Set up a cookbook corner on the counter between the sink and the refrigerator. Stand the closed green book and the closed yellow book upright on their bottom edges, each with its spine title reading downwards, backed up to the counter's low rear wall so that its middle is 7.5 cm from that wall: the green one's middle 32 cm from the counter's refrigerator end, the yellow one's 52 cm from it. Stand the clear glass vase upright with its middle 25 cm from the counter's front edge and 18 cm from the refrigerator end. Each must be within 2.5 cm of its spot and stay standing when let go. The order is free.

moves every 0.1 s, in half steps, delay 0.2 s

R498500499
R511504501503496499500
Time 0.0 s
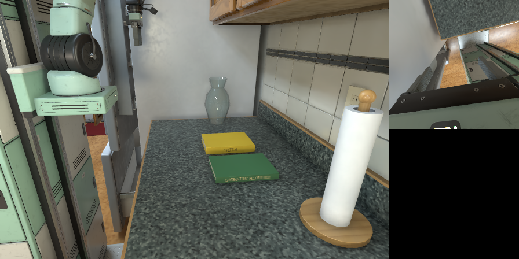C522 R434509535500600500511500401110e422424454

R531512501507490499500
R560524502512482499500
R583534505517476498500
R595540505521472495500
R596540503523470492500
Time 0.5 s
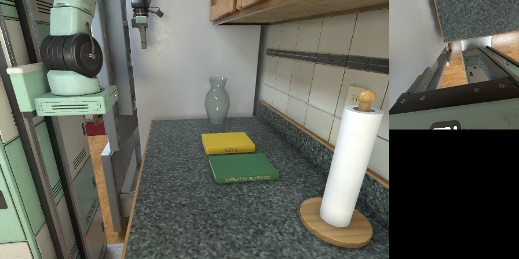C522 R446514535500600508522508403110e426425454

R591536503522470489500
R587534503523470487500
R583534501521472486500
R584532499520474483500
R579530501520474483500
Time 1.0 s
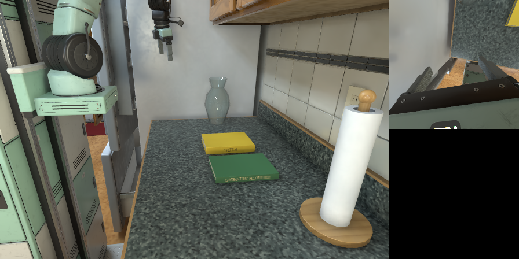C522 R470524536504596528549522416110e435426453

R575528499521474482500
R573528498522474480500
R569528498522476480500
R566528499520476479500
R564524498521476477500
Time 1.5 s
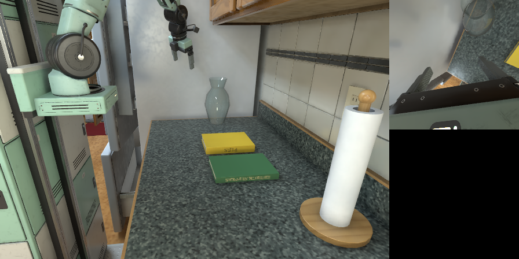C522 R490532536511587547571527434110e450429449

R563522497521478477500
R563522497521478477500
R559522500521478477500
R556520498522480475500
R554518497522480475500
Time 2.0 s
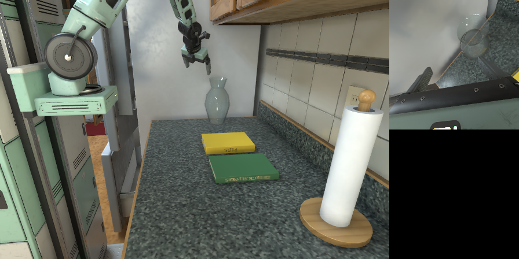C522 R507539536516574565587520455110e474440437

R552518496522480475500
R552518496522480475500
R549516497522480475500
R543514496520484479500
R531510496516488483500
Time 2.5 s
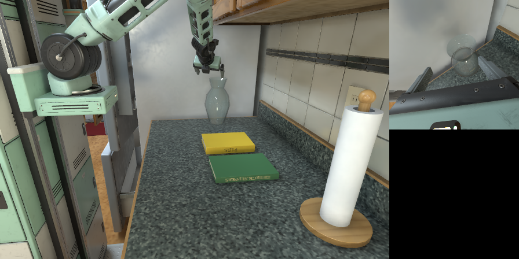C522 R522544535517556581597506475110e495462419

R516506499510492489500
R506502501
hold
hold
hold
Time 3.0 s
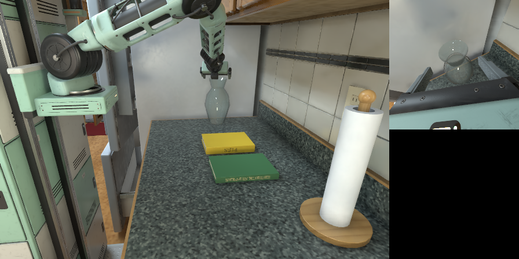C522 R527546534516548586598500481110e501474412

hold
R496498500
R493496501
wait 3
R499508506508500497500
R500518513515500497500
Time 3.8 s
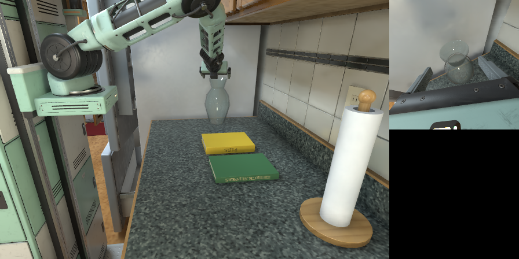C522 R526545534516548586598500481110e501473412

R500530521525500495500
R502536530533500493500
R504540543535500494500
R507538556531500494500
R508530563521500495500
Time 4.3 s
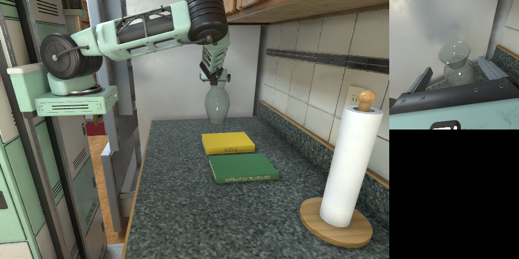C522 R527552539518530594598500482110e509504407

R509520564510502498500
R508510554
R504508540
R502502522
hold
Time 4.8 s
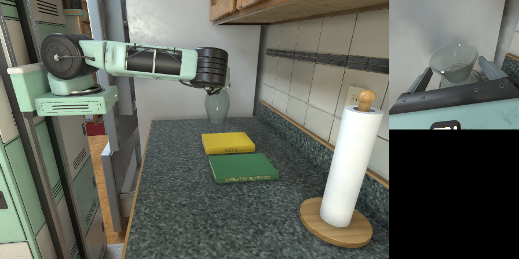C522 R530559554519518597598500481110e510523418

hold
R496498498500500500460
R498500499500500500460
R497498501500500500460
R497498501
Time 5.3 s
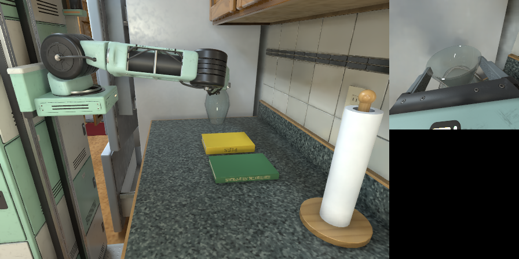C522 R530559556519518597598500481110e510523419

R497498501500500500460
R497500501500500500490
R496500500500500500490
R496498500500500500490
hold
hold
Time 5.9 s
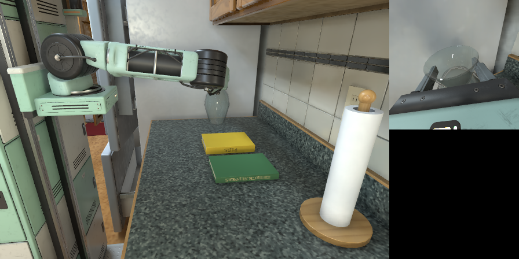C522 R530559556519517597598500481082e510523419

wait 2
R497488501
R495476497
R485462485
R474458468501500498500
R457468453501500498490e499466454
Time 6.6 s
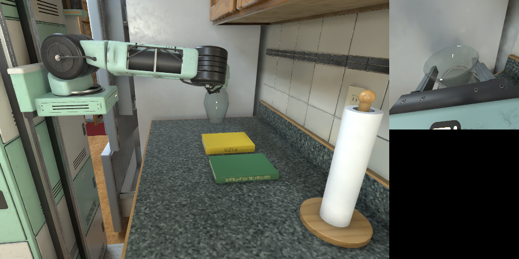C522 R529556555519518597598501481083e510518417

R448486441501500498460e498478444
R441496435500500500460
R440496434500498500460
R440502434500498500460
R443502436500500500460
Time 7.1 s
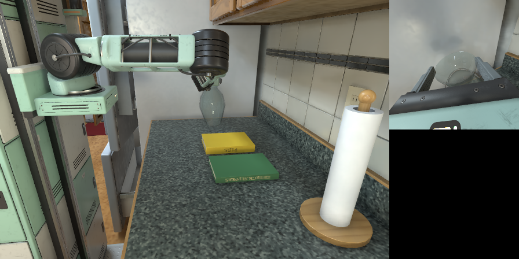C522 R516552540519517597598500481095e509511404

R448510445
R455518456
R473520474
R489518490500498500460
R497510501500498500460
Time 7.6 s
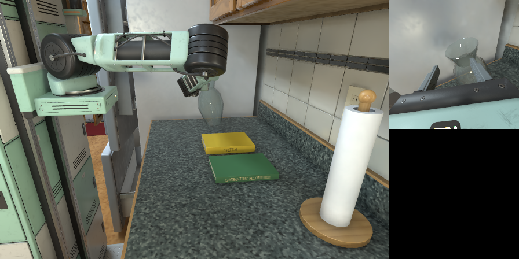C522 R505555527519517597598500481055e506511393

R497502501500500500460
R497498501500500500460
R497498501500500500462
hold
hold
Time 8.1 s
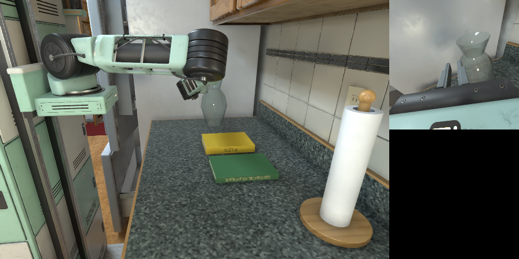C522 R505556526518517597598501481000e506512393

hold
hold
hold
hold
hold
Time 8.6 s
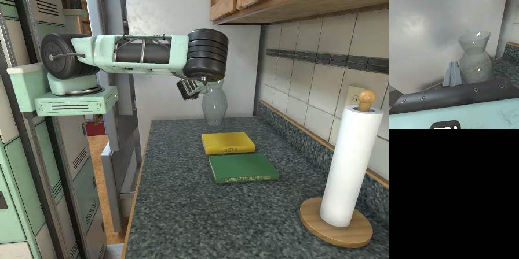C522 R505556526518517597598501481000e506512393

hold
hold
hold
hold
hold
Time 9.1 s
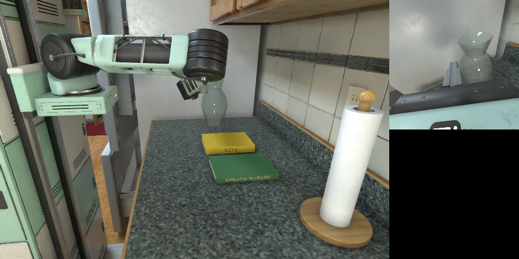C522 R505556526518517597598501481000e506512393

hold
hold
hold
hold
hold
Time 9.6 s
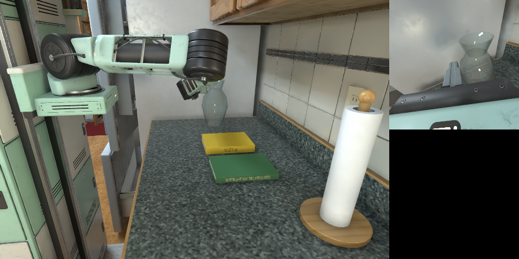C522 R505556526518517597598501481000e506512393

R500500500500500500540
R512500499500504500540
R527498501500510500540
R546496499498516499540
R557496499499522497540
R551498498501520498540
R538498497500514500540
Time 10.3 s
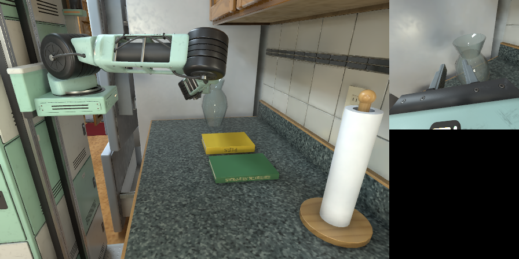C522 R512556526526518595596500473054e507510394

R519498499500508500530
hold
hold
R497498501
R498498504
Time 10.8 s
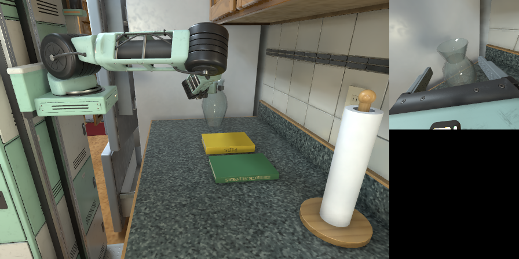C522 R519556526535517592593500464110e507509395

R503500515
R509502530
R516504547
R520506560e510516553
R522508566
R523508564
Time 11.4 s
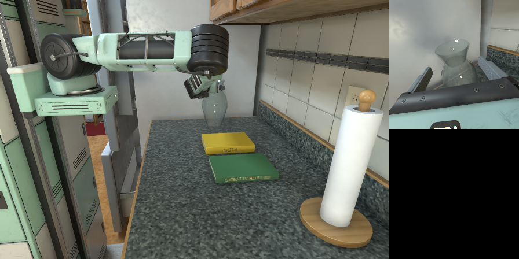C522 R522557533535517592593500465110e509511404

R518506552
R512504538
R505500521
hold
hold
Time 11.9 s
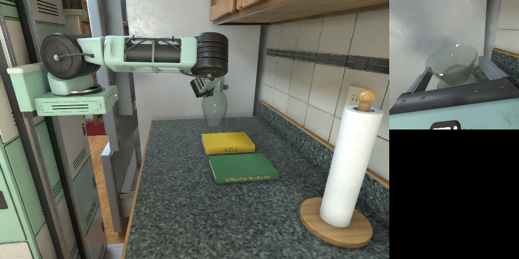C522 R527559547535517592593500465110e510514415

R498498499500500500460
R498498499500500500460
R498498499500500500460
R497498501498500499460
R497498501498500499460
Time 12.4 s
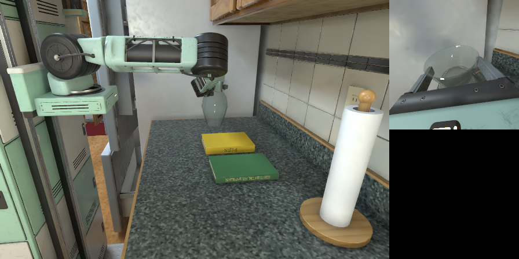C522 R528559547535517592593500465079e510514415

R497498501500500500490
R497498501500500500490
R497498501500500500490
hold
hold
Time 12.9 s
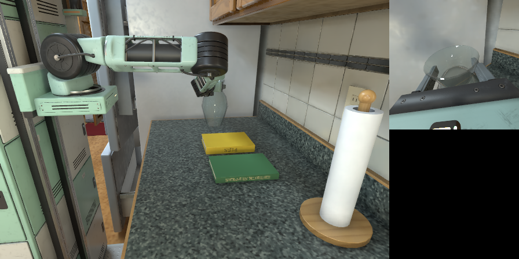C522 R528559547535517592593500465080e510513416

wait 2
R497488501
R495476497
R481460488501496498500
R467458473501494498500
R451468456501490498500e495480445
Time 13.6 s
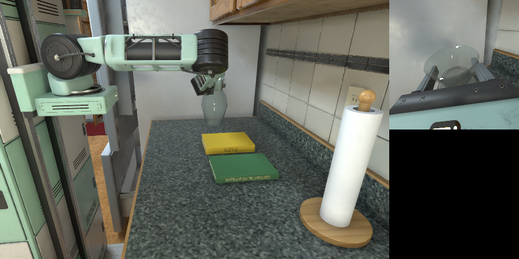C522 R526556546534518592594500465080e510510414

R439484445500486500500e493496433
R433494442500484500500
R432498444500486500500
R438508449500488500500
R452516459501490498500
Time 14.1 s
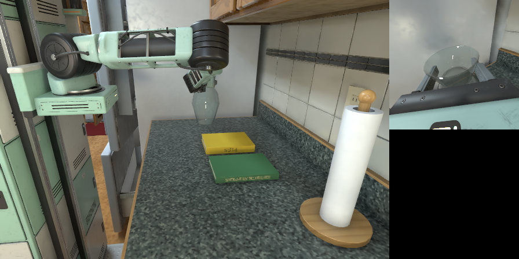C522 R511552532523518596597500476080e508507399

R472518476501492498500
R489514492
R496508500
hold
hold
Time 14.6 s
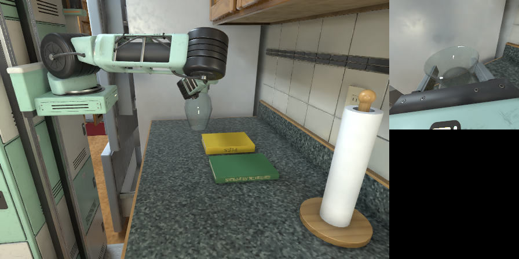C522 R505557526518517597598500481080e506512393

hold
R499500502
R498502504
R498506504
R497506505
R498506504
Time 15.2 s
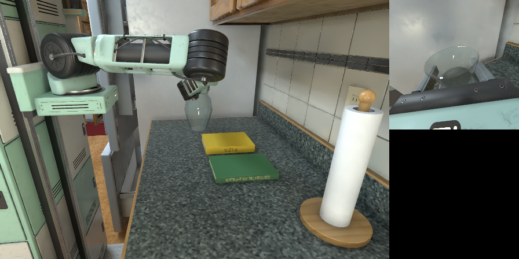C522 R505557527518517597598500481080e507513393

R498506504500500500530
hold
hold
hold
hold
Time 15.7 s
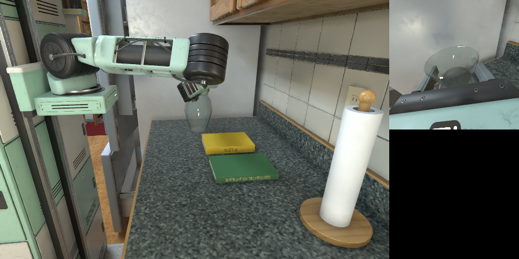C522 R505559527518517597598500481080e507515394

hold
hold
hold
hold
R494494481
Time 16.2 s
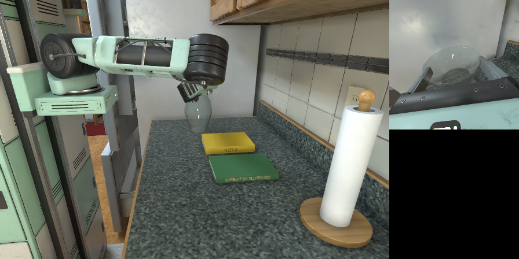C522 R505559527518517597598500481110e507515394

R489490460
R484488435
R486488420497500501500e467492412
R498496413490500506500e461474411
R515510415482500513500e462450430
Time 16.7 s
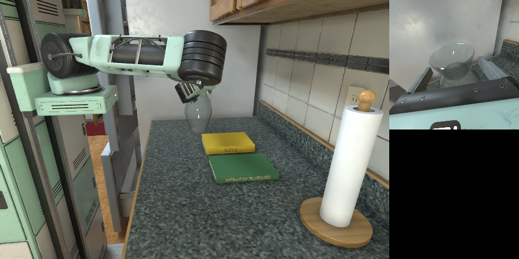C522 R503558515519518597598500481110e502513381

R530522426475500518500
R540532437470498523500
R545536445467498523500
R549536442466500523500
R551536438466504521500
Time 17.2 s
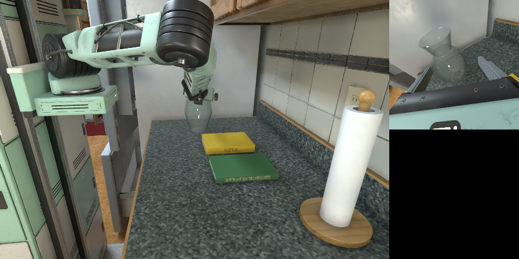C522 R511564496513542590597512480110e495497369

R555536434466508518500
R557536431465510515500
R561538428464512513500
R562538429465514511500
R562538429463514510500
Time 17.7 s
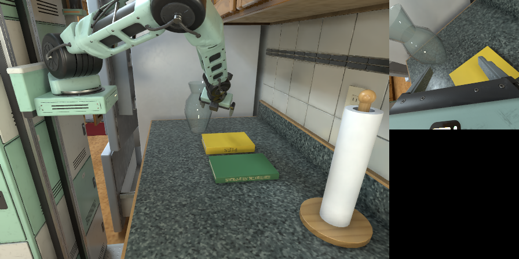C522 R527574478509569572593520468110e493480375

R566538426464516508500
R566536426465516506500
R565536424463518505500
R564534425463518505500
R567534425462518503500
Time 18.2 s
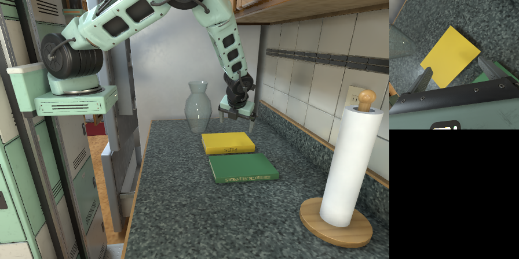C522 R544584458511588545585515450110e495470391

R564534425465518502500
R552526439470516500500
R536520458478512502500
R517510480488506501500
R504504493
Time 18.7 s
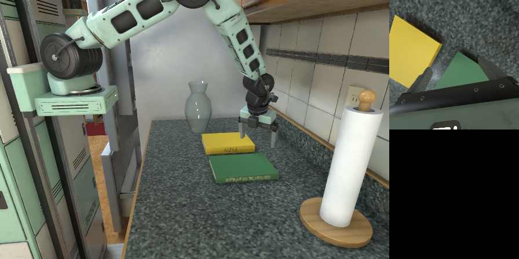C522 R559592441513597518577502436110e500471406

R498498499498500499500
hold
hold
R499514502
R499530502
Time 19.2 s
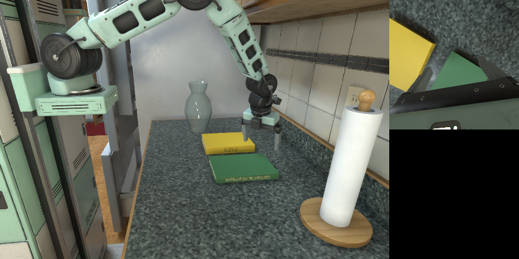C522 R560593440513598516576500435110e500471408

R497550501
R495560497
R490554493
R486538484
R480520465497506501500
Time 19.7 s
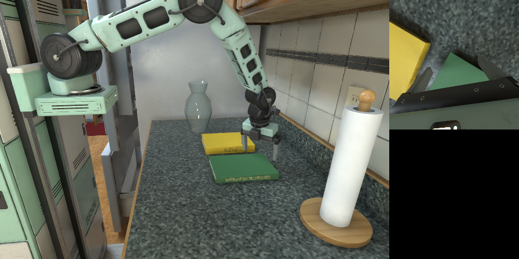C522 R560605439513598516576500435110e504480408

R479508446496514503500
R471502426494520506500
R467500412492524507500
R460500409492526507500
R454500408494526508500
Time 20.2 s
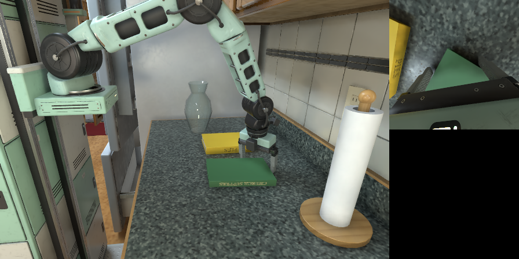C522 R554608424511599511567500426110e502478404

R448500409493526510500
R445500412493526510500
R440498416494526508500
R437498417495526509500
R435498423494526511500
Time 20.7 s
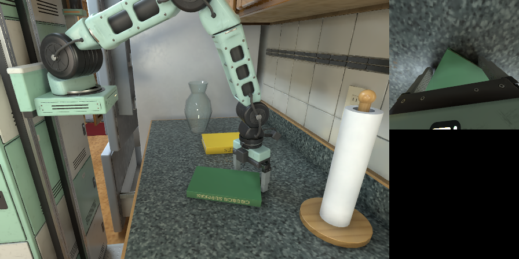C522 R541609401506600503547500412110e499474396

R429500424494528511500
R425498429496526512500
R421498431496526512500
R419496435497526510500
R416496440497526510500
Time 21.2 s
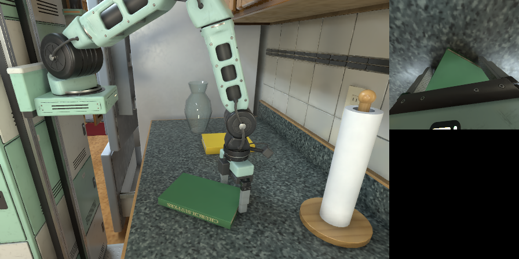C522 R523609381496600499524500403110e494470387

R412496444498526512500
R411498451498526512500
R409498454499526511500
R407496458499526511500
R412496465502524510500
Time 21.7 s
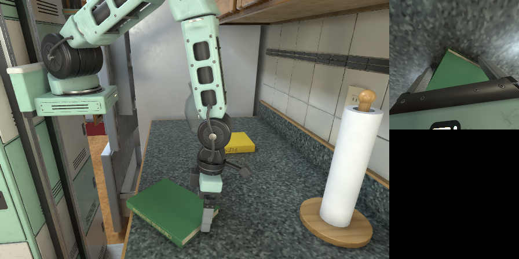C522 R500608367487599500500500400110e488468378

R422496472502522510500
R440496482501516507500
R460494490502510505500
R480478496506506506500
R497454501513504505497
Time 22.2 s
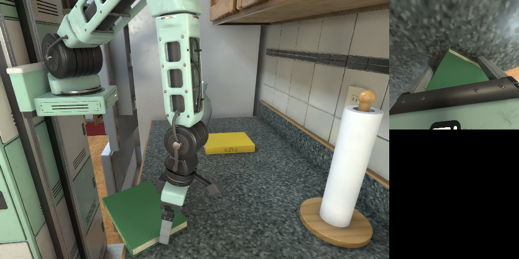C522 R483608360480598504483500401110e482467370

R505432503525504504500
R496422503532506503489
R471434498536506501500
R444454495538504497489
R426472490539504495500
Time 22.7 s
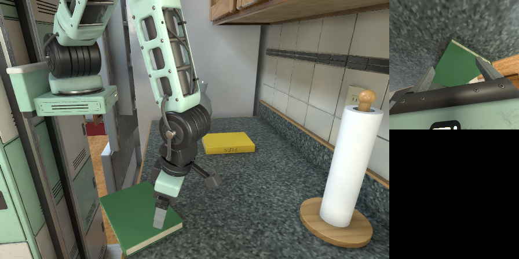C522 R481592360477594526478521405099e466458360

R419480491538504493490
R417486490536504492500
R417486490536504492493
R428488491534506491500
R439492495533508488496
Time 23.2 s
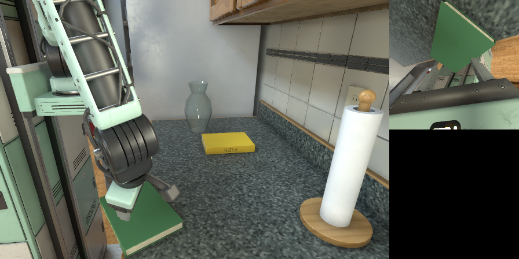C522 R460587357484581556477553418071e441461343

R452496497533510486500
R462500498533512486500
R473502499531514485500e430554465
R478504500529516484496
R482506500527516483500
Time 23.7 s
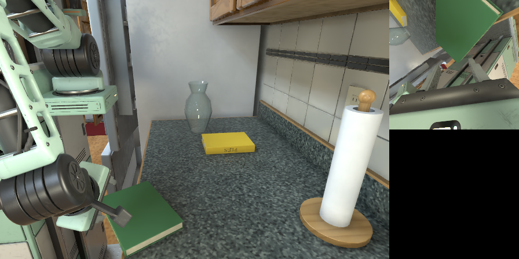C522 R449587355500562578479577439067e422473332

R487506502527516483500e458556478
R488506501527518483500e472556481
R491508500527518483500e482556483
R493508501527518483500e481558485
R495508502525518482500e484558487
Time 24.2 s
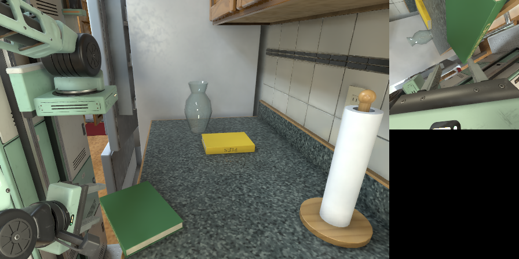C522 R445589355521539590485592464063e411487327

R496506500521516486500e491546491
R499504502515512490500
R501500503508506493500
hold
hold
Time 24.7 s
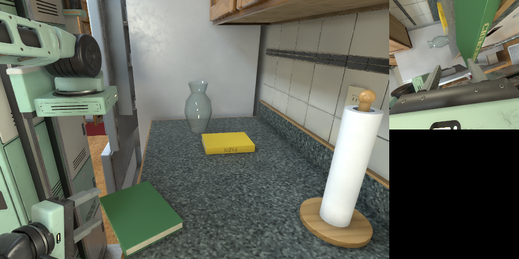C522 R445590355536520591493598481063e407498325

hold
hold
hold
R501500503
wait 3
R501516503505502498500e521524495
R500536504512504495500e527554492
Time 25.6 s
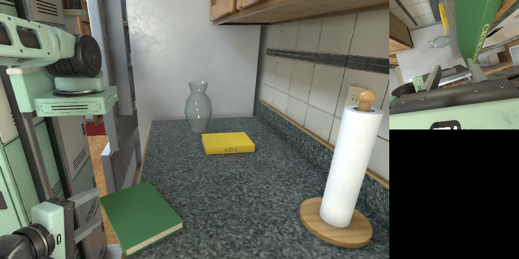C522 R445590355536520591493598481063e407498325

R501558507518506491500e514594491
R503570511523508492500
R512562529520508492500
R520540547513506493500
R526520559506504497500
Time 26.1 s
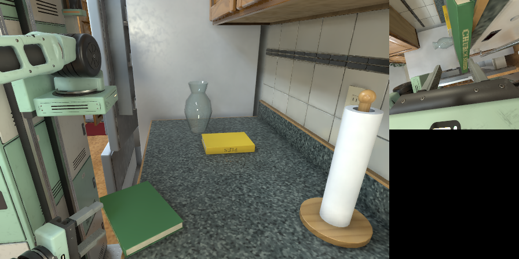C522 R446603356541505591498600496063e410520324

R526506561
R522500552
R516498538
R508498520
hold
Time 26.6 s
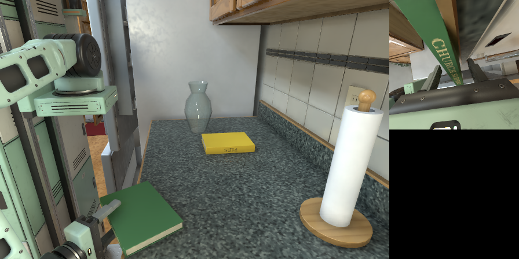C522 R452607370543500590500600500063e412524324

R499498502
R499498502500500500460
R499498502500500500460
R499498502500500500460
R499498502500500500460
R499498502500500500470
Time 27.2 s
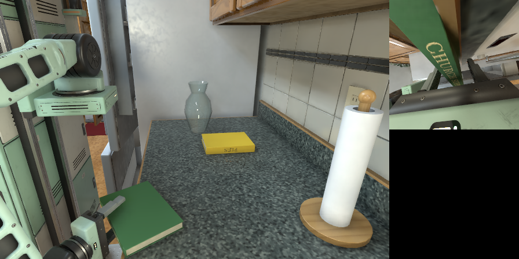C522 R453607371543500590500600500045e412523324

hold
R499498502
hold
hold
hold
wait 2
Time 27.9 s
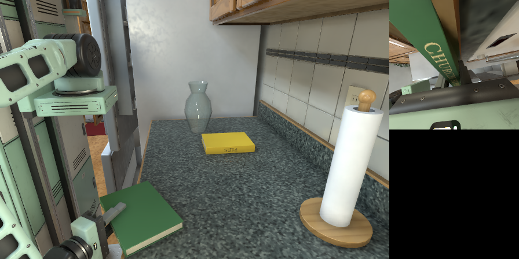C522 R453607371543500590500600500022e412523324

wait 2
R499480502495498502500
R499458502489496503500
R499434502482496504500
R503418506476496503500
R521414516470494505500
R540420528467492507500
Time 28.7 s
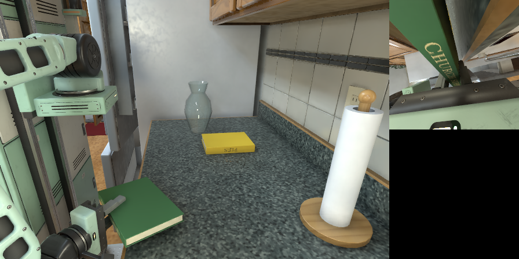C522 R453598372541511591496599490022e413504324

R560438541466492509500
R575452551464492508500
R583458557464492508500
R584460556464492508500
R582460555464492508500
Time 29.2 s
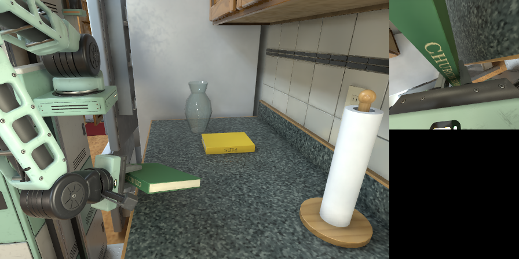C522 R468582381532543584489590458022e428472334

R585460554464490508500
R585460554464490508500
R586460555464492508500
R584460556463494505500
R583460557464492504500
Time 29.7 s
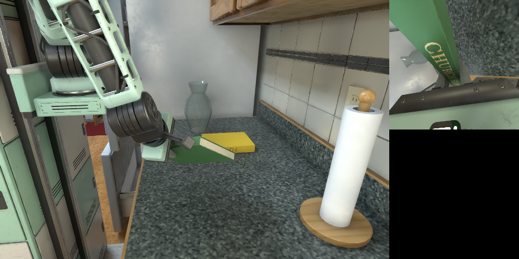C522 R490572395520572567485570430022e448449356

R583462562465492502500
R582468564467494498500
R581472570470496493500
R579476578472496490500
R576482583474496484500
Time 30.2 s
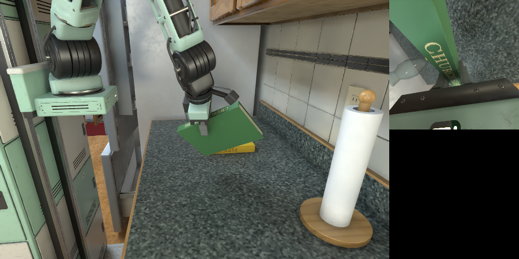C522 R512564411514590541487543411022e463436388

R574486587476496481500
R571494589478496477500
R568498595481496472500
R561504598484496467500
R557508598487496464500
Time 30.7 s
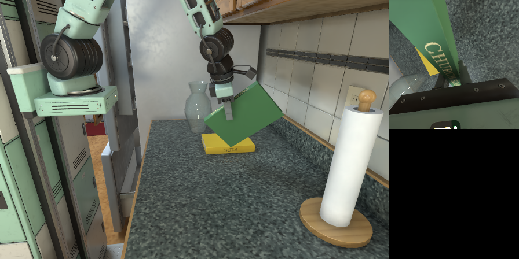C522 R532562433527594521495523403022e471436414

R553514600490496463500
R549516600491496461500
R547514599492496460500
R547514599492496460500e540552566
R547516599492496460500
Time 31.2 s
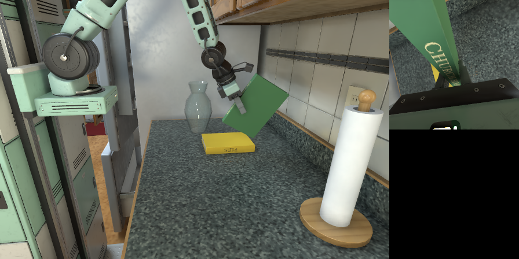C522 R547566459555582513504513401022e479444434

R545516599492496460500
R543514595491496461500
R541512589492498464500
R532510564494498472500
R519506542497498480500
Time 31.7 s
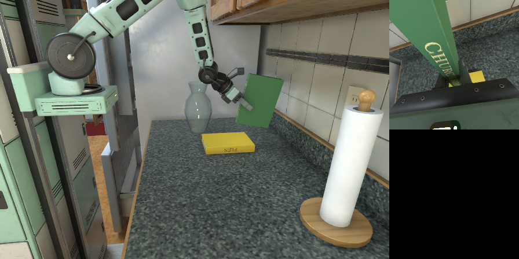C522 R560571486579560510510503401022e486461455

R509500516
R503498504498500495500
hold
hold
R510508498
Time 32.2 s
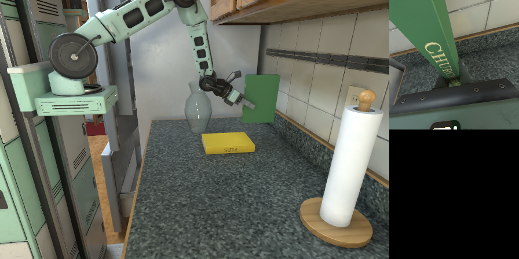C522 R564572494586551509511500401022e487466460

R522522500502500496500
R537540503
R545550505500500496500
R538554504500500496500
R526554502
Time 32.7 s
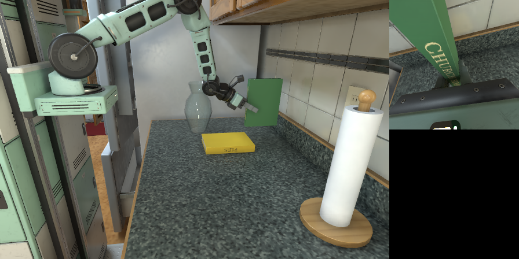C522 R570579494586550510511500401022e492476461

R512542502
R502530501
R498518499
R498514499499500497540
R500504500499500497540
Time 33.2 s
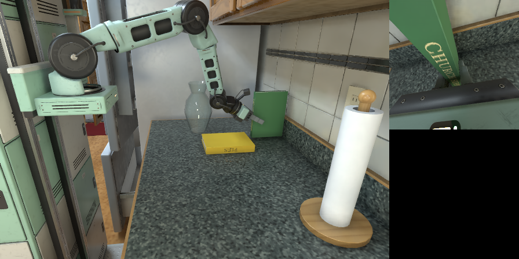C522 R575591495587549510511500401022e496487462

R497504501501500498540
R498504499501500498540
R498502499499500497538
hold
R495498502500500500500
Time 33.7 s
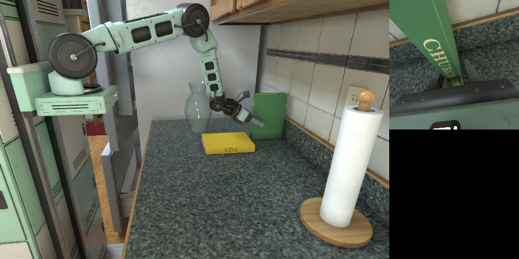C522 R575593495587549510511500401062e496488462

hold
R497498501
hold
hold
hold
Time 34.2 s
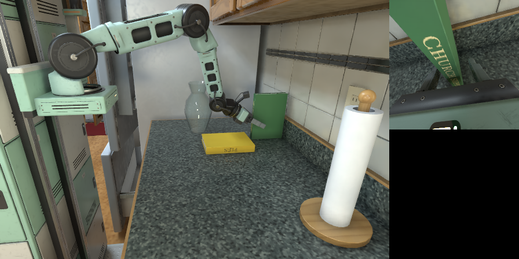C522 R575593495587548510511500401068e496488462

hold
hold
R496496498
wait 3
R481492497
R462484496
R439474495
R427470493500498500508
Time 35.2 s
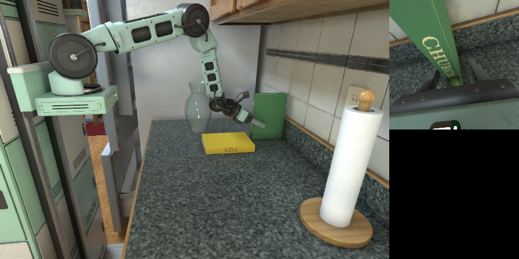C522 R573592494587549510511500401068e495485462

R429474492496492507500
R440480493493484512520
R462490496491478518500e495458470
R481500497489474521530e501468464
R493504496489474521500e503474463
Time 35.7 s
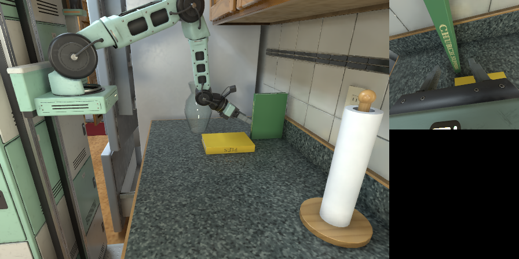C522 R557586492583554515519498402070e491473459

R496504500489474521506e504480466
R496506500489472521500
R496506498489472521504
R496508495488472523500
R495508497489472521500
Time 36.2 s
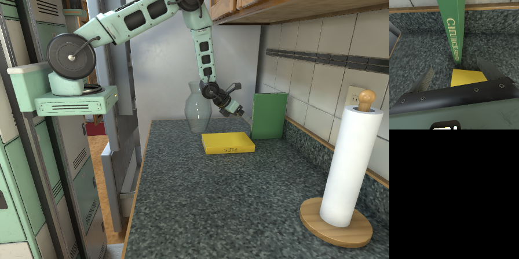C522 R555588492566571527543494410108e493468451

R493508496489472521500
R493508496489472521500
R495508497488472523500
R496510495489474521500
R496508495491478518500
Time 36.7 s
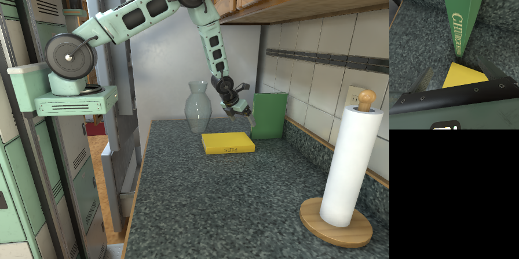C522 R554590491542585532566496425108e495468443

R495504497493484512500
hold
R496498500499498502500
R497498501
hold
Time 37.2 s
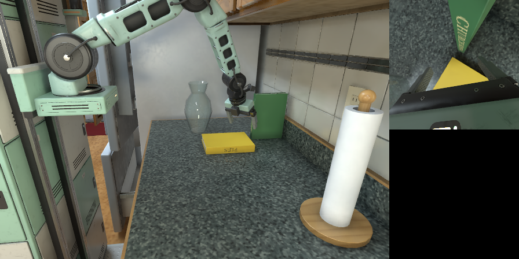C522 R554592490528591532576500435108e497470441

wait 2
R497512501
R497530501
R497550501
R496558500
R490554493
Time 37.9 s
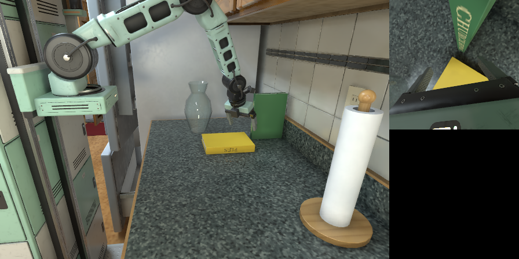C522 R554597490527591532576500435108e499475441

R486540484
R486522463497502501500
R486506445495502504500
R486502425492504507500
R486500416492506507500
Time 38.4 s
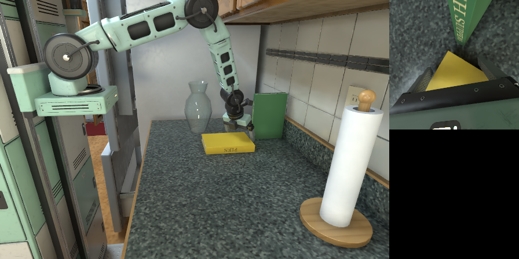C522 R551607486527591531575500434108e502480438

R483500407492508507500
R483500399491510509500
R480500401491512509500
R478498400491514509500
R475498398491514509500
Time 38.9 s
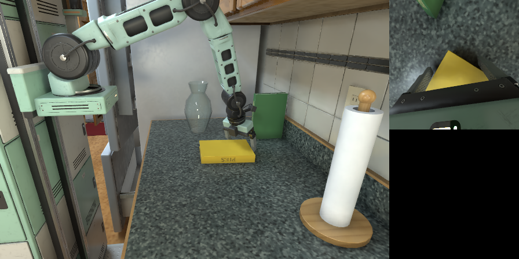C522 R548608462522595523571501429108e502475427

R474500400491516509500
R471502401490516511500
R469502400490516511500
R466500401491518509500
R462500405493518510500
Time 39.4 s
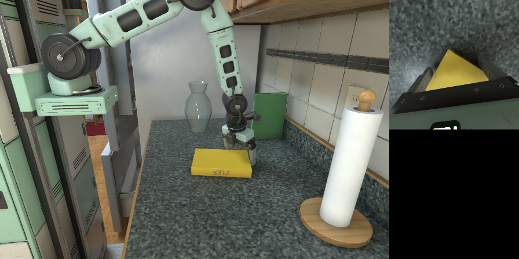C522 R541608436516598513559501420108e500471417

R459500406493518510500
R457500405494520511500
R454498408494522511500
R450498410494522511500
R447498416494520511500
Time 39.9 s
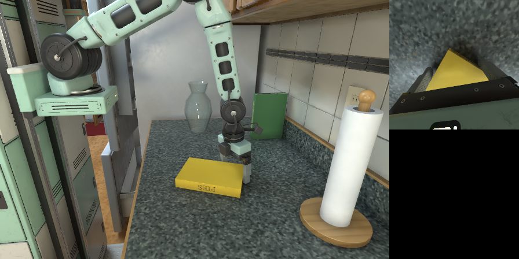C522 R531608411508600505544501410108e498469406

R441500415493522512500
R438498415496522512500
R436498419496524512500
R433498422496524512500
R431496425498524512500
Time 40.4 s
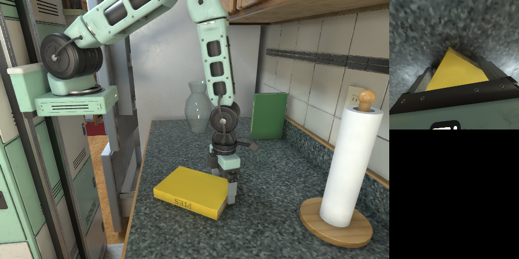C522 R517608388499600500525500403108e495467395

R427496428498526512500
R425496431498526512500
R424498437499524511500
R423496441499524511500
R426496452501522512500
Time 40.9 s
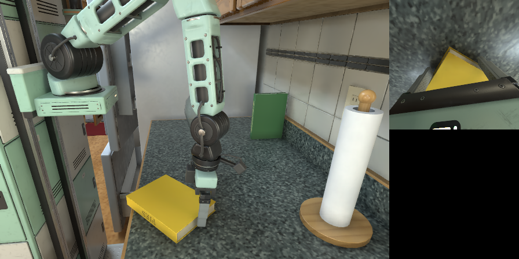C522 R499608369487599500501500400108e490467382

R436498462502518510500
R451498472501514507500
R467494480500510504500
R487476491507506499500e480482487
R503454499514504494500e458464476
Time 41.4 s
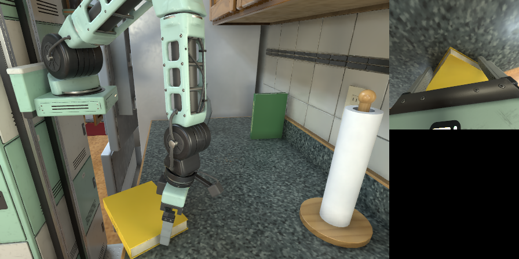C522 R484608358480598504483501401108e485467374

R505438503524504492500e431452455
R495432502531504489493e410456439
R475444496534506486500
R455462495535508485485
R443478492535510485500
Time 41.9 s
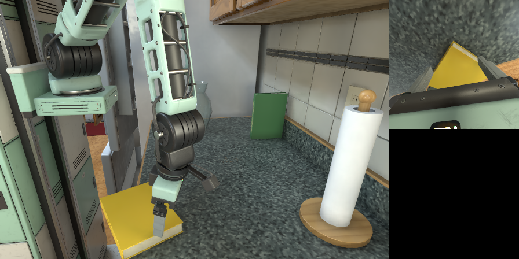C522 R482595357487596523480520404108e467457362

R435484491535510485477
R433486490536510483500
R435486491535510485494
R439486491535510485500
R444488491535508485496
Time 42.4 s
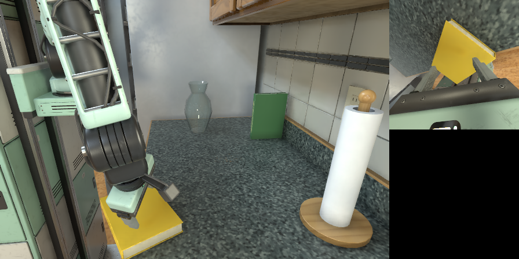C522 R467590355503585553477552418078e440461343

R452492493535508485500
R457496495534510486500
R463498497534510486500
R468498497534508486496
R474500498535508485500
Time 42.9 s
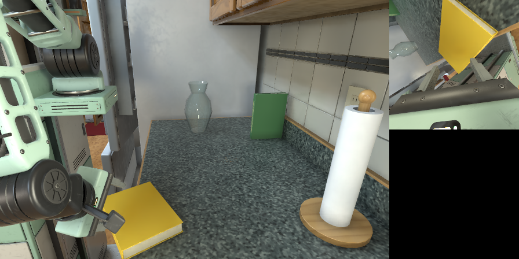C522 R454588352518563576480578440075e422473332

R478502500533508484500
R480504499535508485500
R483504498534508486500e483570482
R487504500526506489500e502554488
R491502500518504491500e505542491
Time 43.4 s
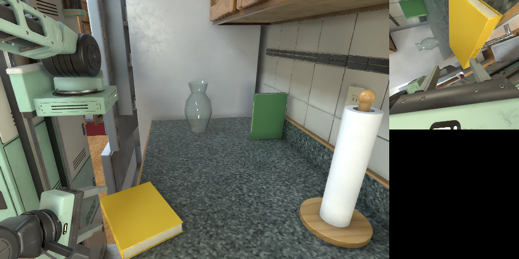C522 R448588351531533589488594469071e412492326

R496500500511504497500
R497500501
R498500504500500500500
hold
R501500503501500498500
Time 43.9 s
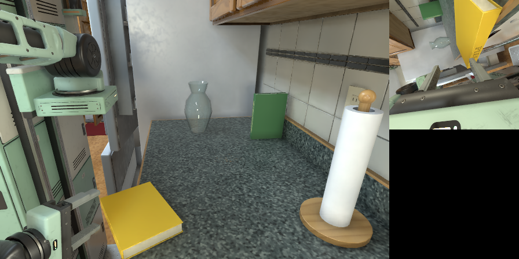C522 R446589350536520591492598481071e412497325

R501516503506502497500
R499534506512506495500
R498558508518512491500
R501570514522514489500
R511562531518512491500e506592501
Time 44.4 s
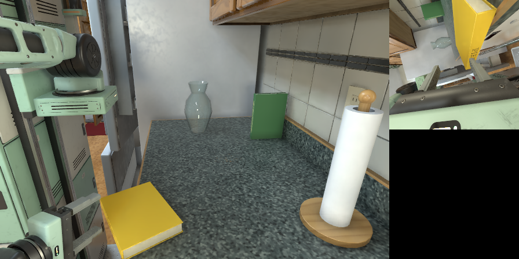C522 R446594351538514591495599487071e410509323

R520542547513508493500e526558502
R528522558506504497500
R528508562
R525498552
R519498537
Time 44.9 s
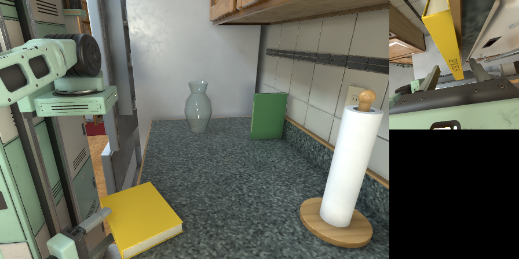C522 R451606361546500589500600500071e413523324

R510498519
R503498508
hold
R499498502500500500460
R499498502500500500460
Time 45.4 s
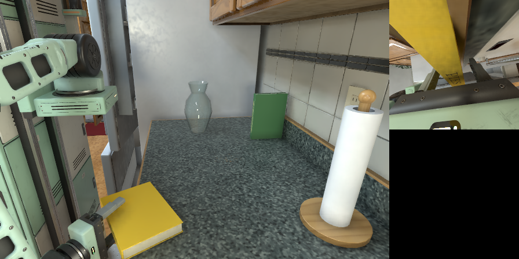C522 R455606367546500589500600500071e414522324

R499498502500500500460
hold
R499498502500500500460
R499500502500500500462
R499498502
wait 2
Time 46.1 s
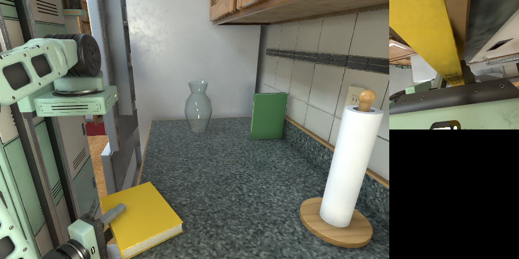C522 R455606367546500589500600500031e414522324

hold
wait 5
R500496504
hold
hold
hold
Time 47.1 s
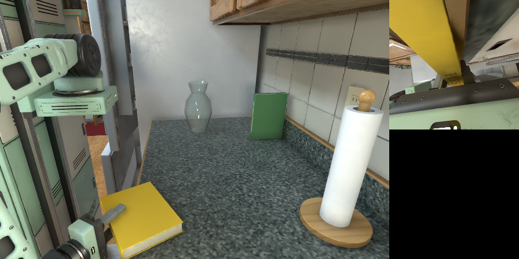C522 R455606368546500589500600500030e414522324

R499480502496500500500
R499460502490498502500
R499436502485496503500
R503420504480496503500
R515416510475494505500
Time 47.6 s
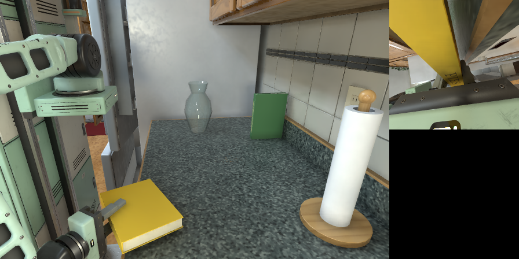C522 R455599368545508589497600493030e415510323

R530424516469494506500
R547438523467492507500
R554452526467492507500
R561460530467492507500
R563464531466494509500
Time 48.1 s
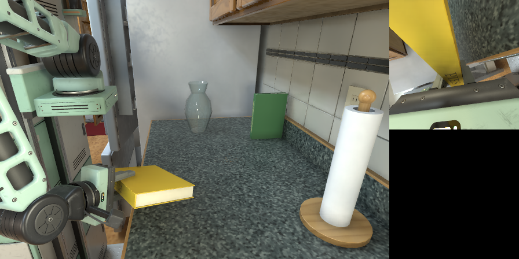C522 R464582372538537585490593464030e423478330

R567466531466494509500
R566464530467492507500
R564464529467492507500
R566464528464492508500
R565464527465492506500
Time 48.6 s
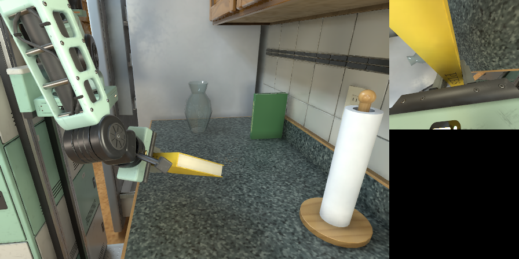C522 R481574380527565571484575436030e439455347

R564462529468492506500
R565462527467492507500
R568464529465492506500
R573464534464494504500
R579464539463494501500
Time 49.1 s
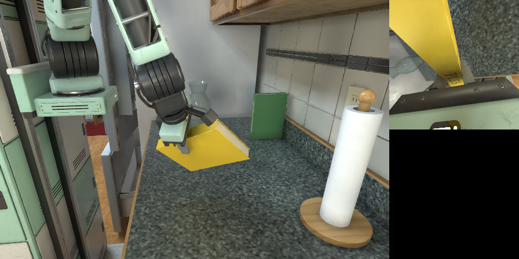C522 R499566387516587547484550415030e453439372

R582468546464494495500
R587472550467494489500
R588478556470492484500
R590486561472492481500
R587494566476494474500
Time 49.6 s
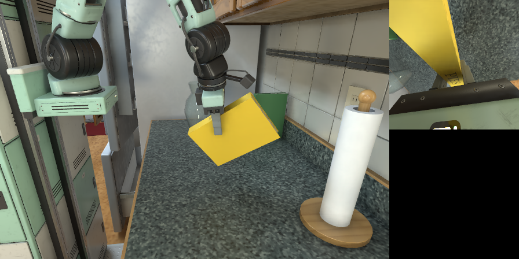C522 R521560399518597519490521403030e463433398

R586500568480494469500
R578506566485494465500
R574510566488492462500
R565514561493494462500
R560516559495494461500
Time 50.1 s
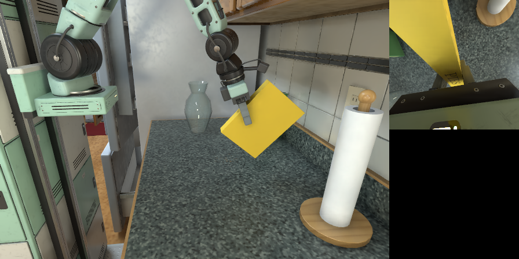C522 R543562416542591504499505400030e472437413

R555518558498494461500
R552518557500492462500
R548518555500492462500
R546518554501494460500e558564492
R544516553502494462500e556568498
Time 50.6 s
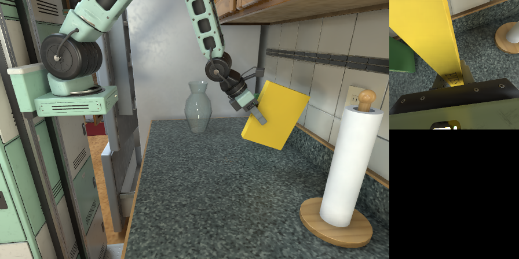C522 R559567432570572506506502400030e485448412

R543516547500494466500e552568505
R531512536501496473500
R519506524501498480500
R506500510499498488500
R501496503
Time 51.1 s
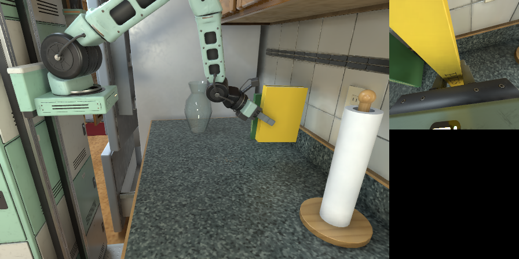C522 R569572443585551509511501401030e496463413

hold
hold
R509508500
R521522502
R536540505
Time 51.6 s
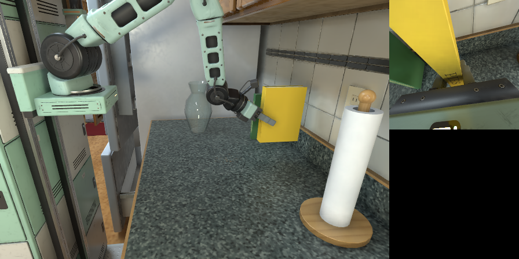C522 R570573444586550510511500401030e497465414

R545548505
R538554504
R525552504
R510544503501500498500
R501530503
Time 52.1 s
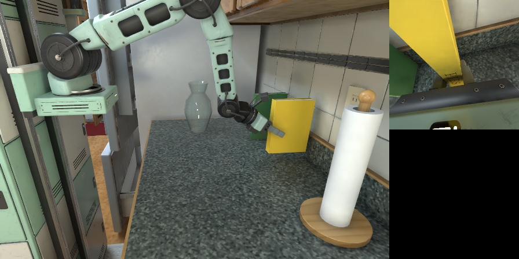C522 R580587445586550510511500401030e504479415

R497516501
R497512501499500497540
R498506499498500499540
R498502499499500502540
R497502501499500502540
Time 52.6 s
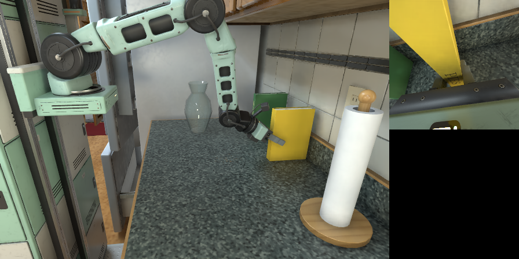C522 R580592445586549510511500401030e506484415

R497502501499500502535
hold
hold
hold
hold
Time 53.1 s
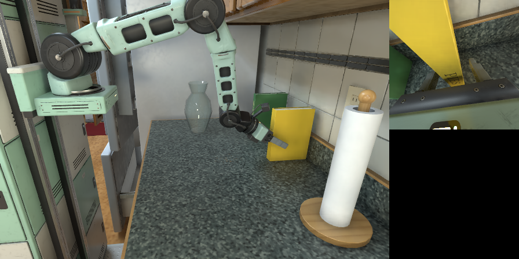C522 R580592445586550510511500401076e506484416

hold
hold
hold
R496498500
hold
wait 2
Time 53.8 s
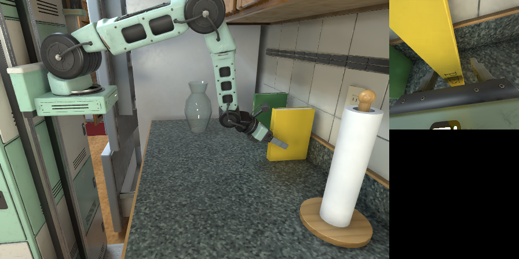C522 R580593445586550510511500401076e506484415

R480490499
R461482497
R438474494
R422468493500500500507e483460484
R414462491501500503500
R410456491500500509525
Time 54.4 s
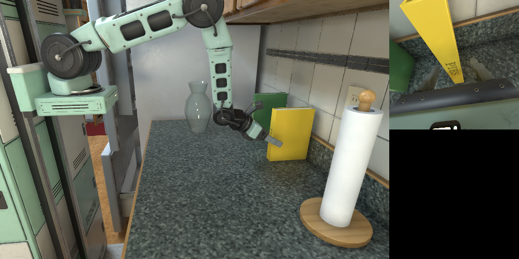C522 R571589444586550510511500401076e503478414

R405448491499500515500
R407446492496500520509
R422454493497500519500
R444464495499500515500
R468480497
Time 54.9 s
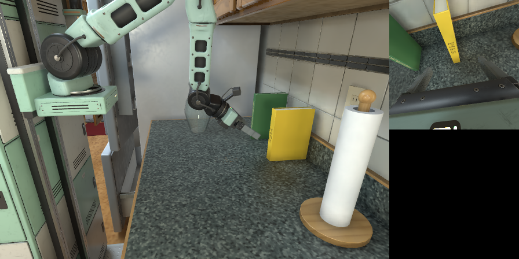C522 R547577441579560509511500401110e492458413

hold
hold
hold
hold
hold
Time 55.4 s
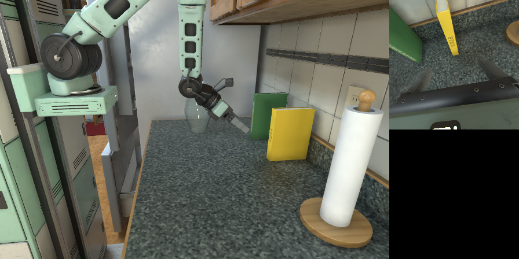C522 R542574440576564509511500401110e489454413

R499498502
hold
R499498502
hold
hold
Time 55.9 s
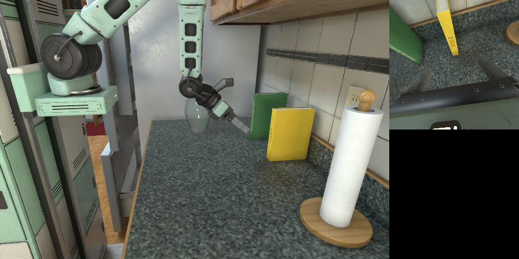C522 R542574440576564509511500401110e489454413

done
